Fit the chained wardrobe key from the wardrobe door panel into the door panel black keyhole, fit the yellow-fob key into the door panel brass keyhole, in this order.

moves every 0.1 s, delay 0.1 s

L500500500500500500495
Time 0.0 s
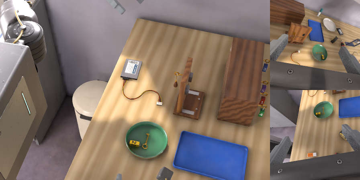C552 R507718348494563577599515495110e465692255 L502706495566547441449471419110e393692536

L502504499501500500500
L506511497502499500483
L512522494504497501500
L517532491506496501486
L521540490508495501500
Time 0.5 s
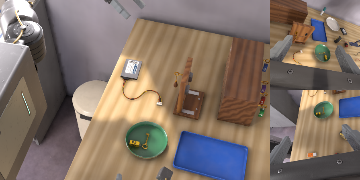C552 R507718348494564577599515495110e465692255 L506714493568550446452475416079e396692538

L523544489508494501486
L524545489509494501500
L524545489509494501487
L524546488509494501500e538506507
L524546488509494501484e541508506
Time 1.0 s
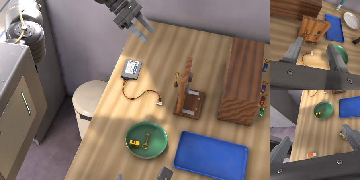C552 R507718348494564577599515495110e465692255 L518737487571558461461487409053e412694541

L524546489509494501500e545509504
L524545490510493502495
L524542490508494501500
L524535490505497501500
L521527492503498500500
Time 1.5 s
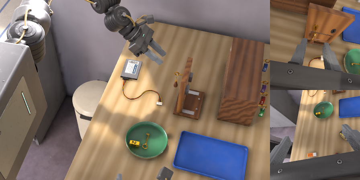C552 R507718348494564577599515495110e465692255 L531759482573564475469499405034e436698541

L516517494
L509509497
L503503499
hold
hold
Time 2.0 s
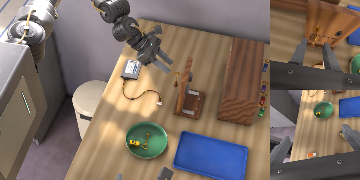C552 R507718348494564577599515495110e465692255 L535764480573564477470500405034e442699540

hold
L507505497499500499490
L514510494499501497486
L517512493499501497500
L515511495
L513509496
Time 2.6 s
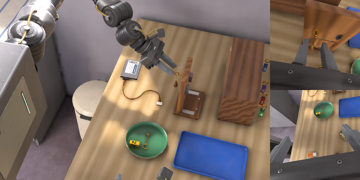C552 R507718348494564577599515495110e465692255 L540768478575562476469500405020e448701539

L510508496
L506505498
hold
hold
L499500500500500499480
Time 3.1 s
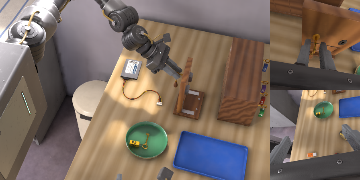C552 R507718348494564577599515495110e465692255 L544770477575562476469500405020e452703538

hold
hold
hold
hold
hold
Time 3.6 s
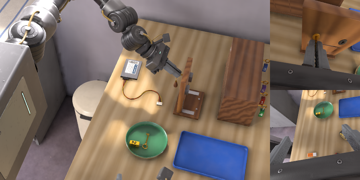C552 R507718348494564577599515495110e465692255 L544770477575561476469500405003e452703538

hold
hold
hold
hold
hold
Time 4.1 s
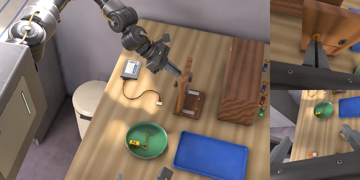C552 R507718348494564577599515495110e465692255 L544770477575561476469500405003e452703538

L492499502500499501500
L484499504500499502500
L478499506
L478499505500500502500
L482499499
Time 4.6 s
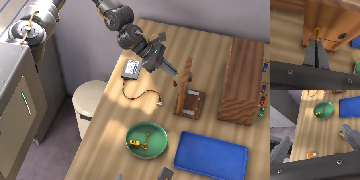C552 R507718348494563577599515495110e465692255 L537770479575562477470500405003e445701539

L487500491
L490500480
L491500471
L492500471
L494500476
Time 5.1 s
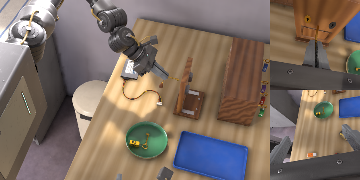C552 R507718348494564577599515495110e465692255 L531770470574563476470499405003e449702539

L499500484
L504500492
L504500497
L502499499
hold
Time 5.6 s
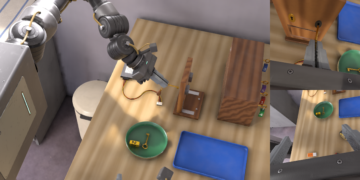C552 R507718348494564577599515495110e465692255 L531770465574563476470499405003e453703537

hold
hold
hold
hold
hold
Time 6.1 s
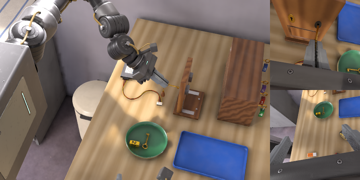C552 R507718348494564577599515495110e465692255 L531770464574563476470499405003e453703537

hold
hold
hold
hold
hold
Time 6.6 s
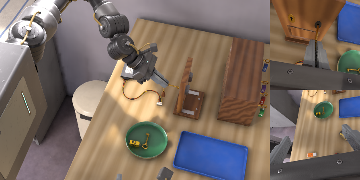C552 R507718348494564577599515495110e465692255 L531770464574563476470499405003e453703537

hold
L502500499
L503500499
L504500499
L504500499
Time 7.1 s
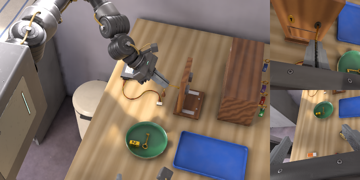C552 R507718348494564577599515495110e465692255 L532770464574563476470499405003e454704537

L503500499
hold
hold
hold
L505500498
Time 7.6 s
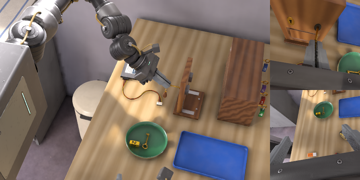C552 R507718348494564577599515495110e465692255 L533770464574563476470499405003e455704537

L510500497
L513500496
L513500496
L510499497
L506499498
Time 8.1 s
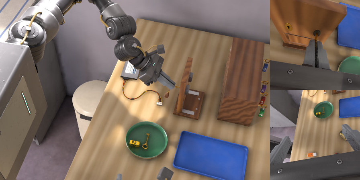C552 R507718348494564577599515495110e465692255 L538770462574563476470499405003e460705535

L503500499
hold
hold
hold
hold
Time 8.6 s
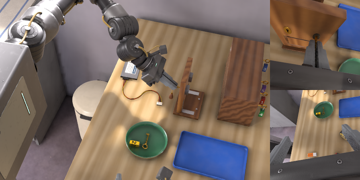C552 R507718348494564577599515495110e465692255 L539770462573564476470499405003e460705534

hold
hold
hold
hold
hold
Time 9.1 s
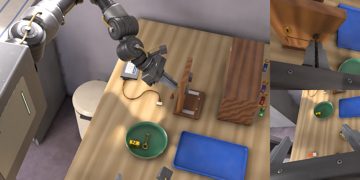C552 R507718348494564577599515495110e465692255 L539770462573564476470499405003e460705534

hold
L502500499500500500519
hold
hold
L500500500
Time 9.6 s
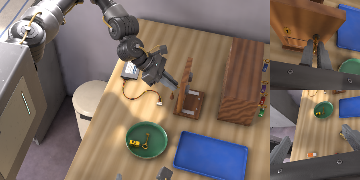C552 R507718348494564577599515495110e465692255 L540770462573564476470499405022e461705534

L498499501
L492495502
L487490504
L485487504
L486487501500499501500
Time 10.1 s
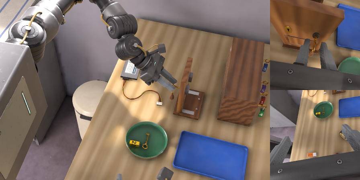C552 R507718348494564577599515495110e465692255 L536768463573564476470499405022e457704536

L491491499499498505500
L496495498497497509500
L499498496495496513500
L499498495494494516500
L499497495494493517500
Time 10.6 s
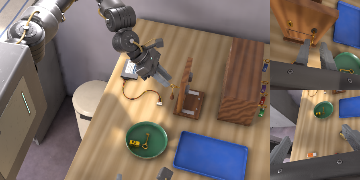C552 R507718348494564577599515495110e465692255 L533764462565572476475491404022e461702534

L499497495494493518500e525491489
L499497493494494518500
L500496493494494517500
L500497492494494518500
L500497492494494517500
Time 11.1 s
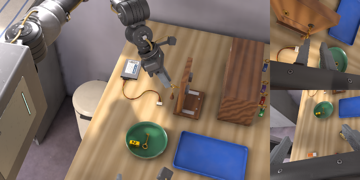C552 R507718348494564577599515495110e465692255 L532763459544586474492475404022e472698529

L499497491494494517500
L498497491494494517500
L497498490494494518500
L497500490494494518500
L496501489494494517500
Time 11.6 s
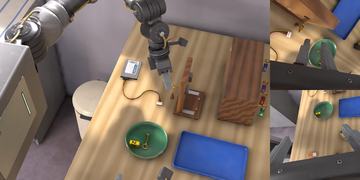C552 R507718348494564577599515495110e465692255 L531761454519593468512465407022e481696523

L495501488494494516500
L495502488497493513500
L496503488501491509500
L497505488505489504500e512493490
L497506488509487499503e513489488
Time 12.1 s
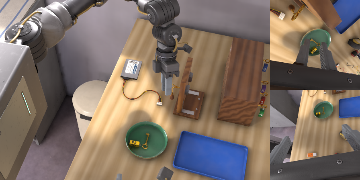C552 R507718348494564577599515495110e465692255 L529763449502593465532466412022e487696517

L496507488512486496500e516487485
L495508488513486495500e520485479
L495510487512486495500e523484473
L495510487512486495500e526482466
L493511486513485496500e530482458
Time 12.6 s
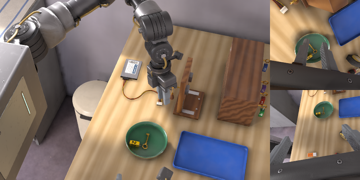C552 R507718348494564577599515495110e465692255 L527767442515598486552480417025e498688506

L492512486513485496503e531482451
L491513484512486495500e530481443
L491512485512486495500e528483436
L490512485512486496500e524483431
L490511485512485496500e520487426
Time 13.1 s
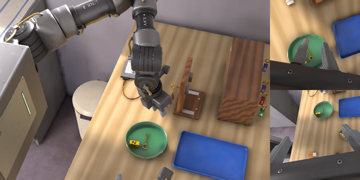C552 R507718348494564577599515495110e465692255 L523773435523596512570492429028e512679476

L491512485513485496500e515490423
L491511485513486496503e509494422
L490511485512486495500e504499427
L489511485512486495504e499503429
L489511486512485496500e494506432
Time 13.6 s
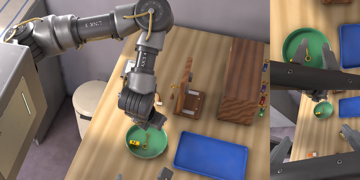C552 R507718348494563577599515495110e465692255 L518779427525589539586499448032e516677438

L489512485512485496500e489508432
L490510485512486496500e486510438
L490509486511488496500e485512446
L492507489508491497500e489512464
L494505493505494498500e492510477
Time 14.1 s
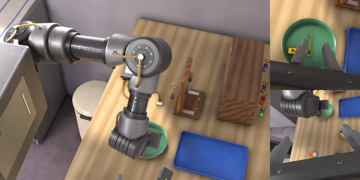C552 R507718348494563577599515495110e465692255 L513785420519577561595500470032e509682409

L497503497503496499500
hold
hold
hold
L501506504500501500495
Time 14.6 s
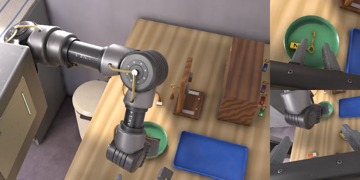C552 R507718348494563577599515495110e465692255 L512786419517574565597500475032e508684406

L502513508500502500486
L502520511
L502522511500502500492
L501520509
L501514505
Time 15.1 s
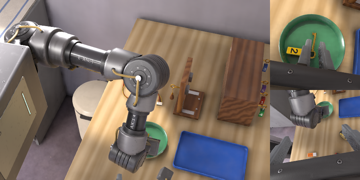C552 R507718348494564577599515495110e465692255 L513795423518574564596500472016e510692408

L500510502
L500509500
L500506500
hold
L500502500499500500484
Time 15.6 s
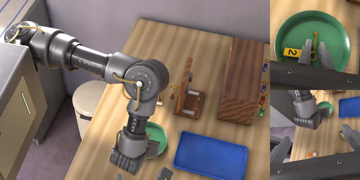C552 R507718348494563577599514495110e465692255 L513798424519574565596500472016e510695408

hold
hold
hold
hold
hold
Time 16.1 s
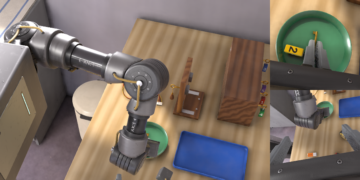C552 R507718348494563577599515495110e465692255 L513798424519574564596500472004e510695408

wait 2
L501492500
L501481500
L501467502
L500461504e498461508
L501465507497500501500e500462517
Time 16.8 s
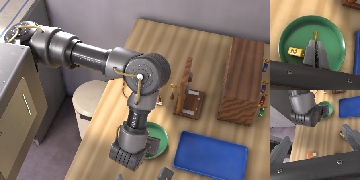C552 R508718348494563577599515495110e465692255 L513789424519575564596500472004e510684411

L502476510493501501500
L503484514487501501500
L504490515483502502500
L504493517481502502500
L503494517480502502500e504487582
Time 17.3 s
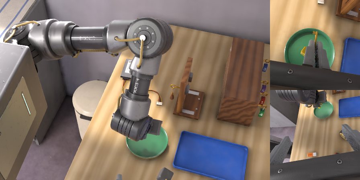C552 R507718348494563577599515495110e465692255 L514779430518586548595496470004e513670435

L503494518479502501500e499497591
L503495519480502502500e492507597
L504495520480502502500e483514598
L504495520480502502500e473519598
L504494520480502501500e464524592
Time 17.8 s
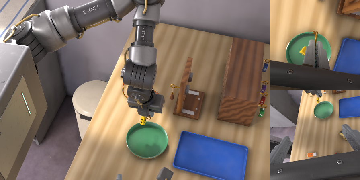C552 R508718348494563577599515495110e465692255 L516776439516598514595489469004e508673483

L503494520480502501500
L504493519480502501500
L504492519480502501500
L504492518480503502500
L503492519480503502500
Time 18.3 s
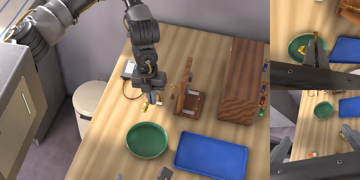C552 R507718348494563577599515495110e465692255 L518772449513597478594480471004e484685519

L504492519480502502500
L504491519480502501500
L504491519480502501500
L503491519481502502500
L503491520480502502500
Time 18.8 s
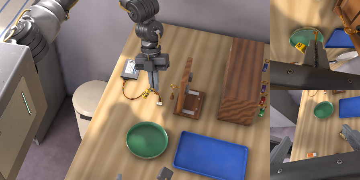C552 R507718348494563577599515495110e465692255 L520768459509583445593474475004e464696533

L504490519480502502500
L504491519480502501500
L504491518481502501500
L503492517480502502500
L504492515480502502500
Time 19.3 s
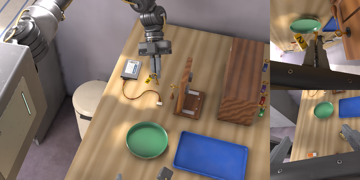C552 R507718348494564577599515495110e465692255 L522763469504560420593469482004e457700536

L504494513480502502500
L504495513480502501500
L504497512483501498500
L505498511487500494500
L505499509491497488500
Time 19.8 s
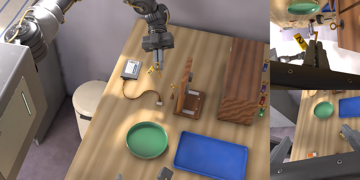C552 R507718348494564577599515495110e465692255 L525761476501531405593465489004e460703535

L506501509495495483500
L507503507497493481500
L507503506497493481500
L507504505497493481500
L508505504497493481500
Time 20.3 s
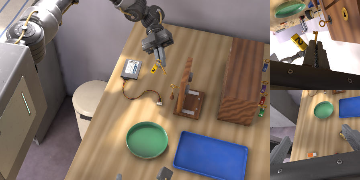C552 R507718348494564577599515495110e465692255 L528762480516520403579439500004e456706536

L508506502497493481500
L507506500496493481500
L506506499496493481500
L506506499497494481500
L506505499497494480500
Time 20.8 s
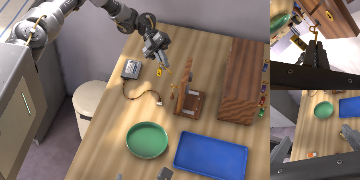C552 R507718348494564577599515495110e465692255 L532765481533507406554417512004e461715533

L506505499497494481500
L506505499497493481500
L506504499497493481500e502533489
L504503499497494482500e497534490
L504503500497495485500e496532489
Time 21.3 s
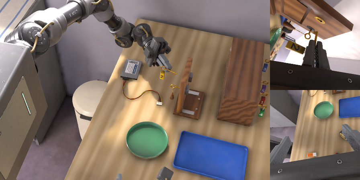C552 R507718348494564577599515495110e465692255 L535768480542490410521405521004e463731528

L506504500498496490500e499526489
L508506498499498494500e502521489
L510504497e503515491
L511502497
L507500498
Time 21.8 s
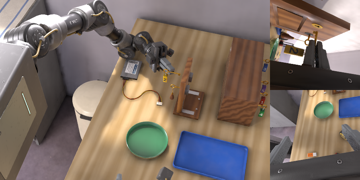C552 R507718348494564577599515495110e465692255 L539770480544482412508403524004e464741523

hold
hold
hold
hold
hold
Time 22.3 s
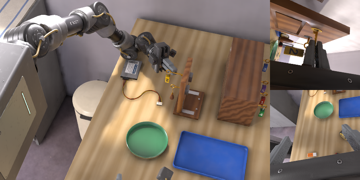C552 R507718348494564577599515495110e465692255 L540770480544482412508403524004e464741522

hold
hold
hold
hold
hold
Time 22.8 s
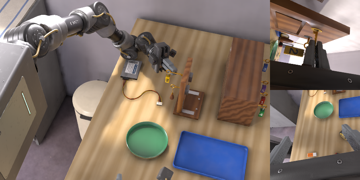C552 R507718348494564577599515495110e465692255 L540770480544482412508403524004e464741522

hold
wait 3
L500500500
L500501500500499500500
L500502501500499501500e494500504
L500503501500499501500e489500506
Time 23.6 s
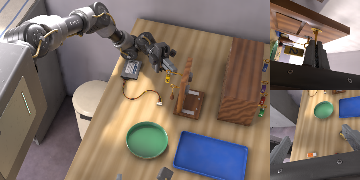C552 R507718348494564577599515495110e465692255 L540770480545482413508403524004e463741523

L499503501500499501500e486500507
L498500501e485498508
L497498501500500500500e484497508
L496496500e486496508
L495495499500501499500e490497506
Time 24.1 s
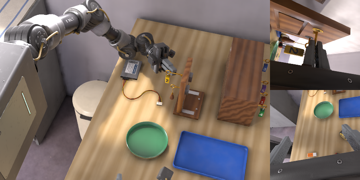C552 R507718348494564577599515495110e465692255 L539771480546482413508403524004e456740526

Le494497504
L499498500501501500500
hold
hold
hold
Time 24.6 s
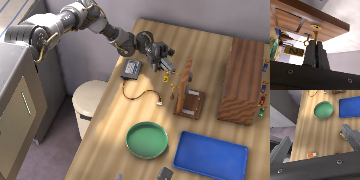C552 R507718348494564577599515495110e465692255 L538770480544483412508403523004e455739528

hold
hold
hold
hold
hold
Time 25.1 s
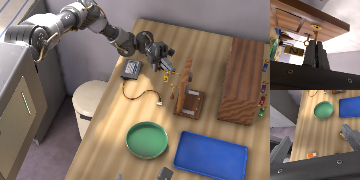C552 R507718348494564577599515495110e465692255 L538770480544483412508403523004e455739528

hold
hold
L502500498
L504500497
L504500498
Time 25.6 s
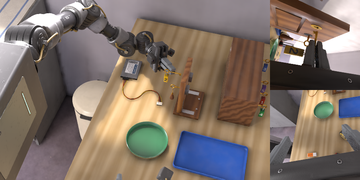C552 R507718348494564577599515495110e465692255 L539770479544483412508403523004e455739527

hold
hold
hold
hold
hold
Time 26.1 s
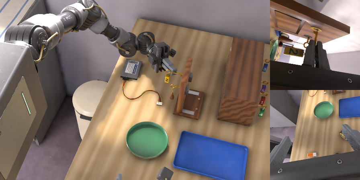C552 R507718348494564577599515495110e465692255 L540770479544483412508403523004e455739527

hold
hold
hold
hold
hold
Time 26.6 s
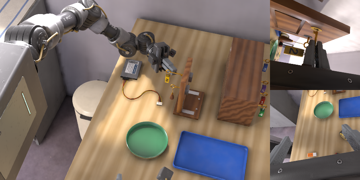C552 R507718348494564577599515495110e465692255 L540770479544483412508403523004e455739527

hold
hold
hold
L501499499
L503499498
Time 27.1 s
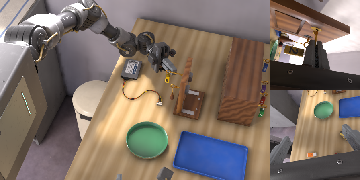C552 R507718348494564577599515495110e465692255 L540770479544483412508403523004e456739527

L505499498
L505500499
hold
hold
hold
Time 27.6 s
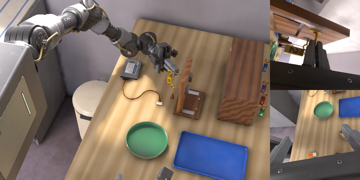C552 R507718348494564577599515495110e465692255 L541769479544483412508403523004e457740527

hold
L506499498
L511499496
L513500495
L511500496
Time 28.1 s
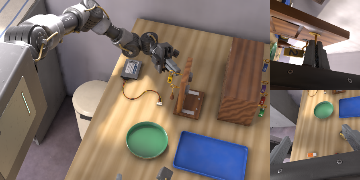C552 R507718348494564577599515495110e465692255 L544769478544483412508403523004e459741525

L506500498
hold
L500499500
hold
hold
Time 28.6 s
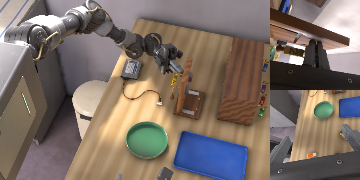C552 R507718348494564577599515495110e465692255 L546769477544483412508403523004e460741525

L500499500499500499510
L500499500499500499509
hold
hold
hold
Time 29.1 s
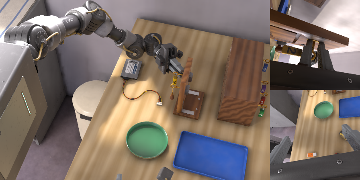C552 R507718348494564577599515495110e465692255 L546769477544482412507403524013e460742524

L499501503
L498501509500500500497
L494500512
L489499511
L484500507
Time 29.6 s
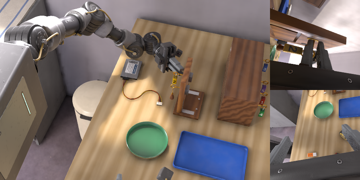C552 R507718348494564577599515495110e465692255 L545769480544482412508403524010e458742525

L482500504500500500490
L485499499
L490498493
L496499490
L502500492
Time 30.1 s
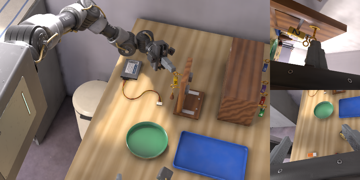C552 R507718348494564577599515495110e465692255 L538769480544482412508403524000e454739528

L505500494
L506500496
L506501496
L505501497
hold
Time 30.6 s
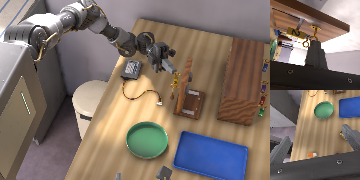C552 R507718349494564577599514495110e465692255 L539769479544482412507403524000e455740527

L504501497
R501500499
hold
L503501498
hold
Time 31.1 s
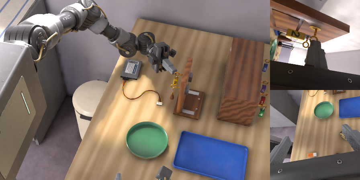C552 R507718349494564577599514495110e465692255 L539769479544481412507403524000e455740527

hold
hold
hold
L497501502501500501510
L490500508501500501532
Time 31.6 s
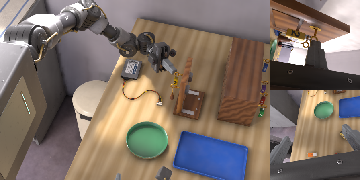C552 R507718348495564577599514495110e465692255 L539769479544482412507403524000e455739527

L484497518
L481493527500499500540
R499500501 L480491534500499499540
R500500501 L482490535500500499540
L487492528499501500528
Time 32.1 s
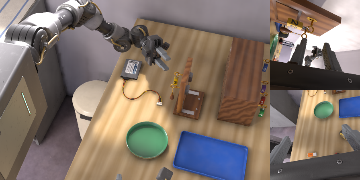C552 R507718348495564577599515495110e465692255 L531766491545483412508403523049e448738530

L493494518
R500500499 L496497508
hold
hold
hold
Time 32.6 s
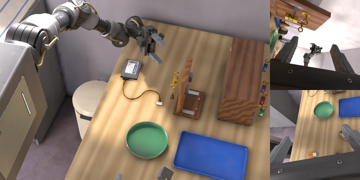C552 R507718348494564577599515495110e465692255 L528764497544482412508403524070e446740530

hold
hold
hold
hold
hold
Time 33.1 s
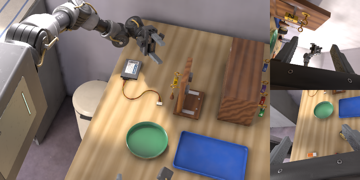C552 R507718348494564577599515495110e465692255 L528764497544482412508403524070e446741530

hold
hold
hold
hold
hold
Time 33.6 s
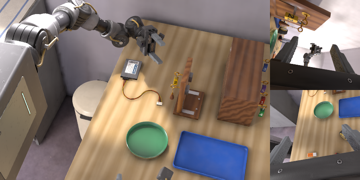C552 R507718348494564577599515495110e465692255 L528764497544482412508403524070e446741530

done
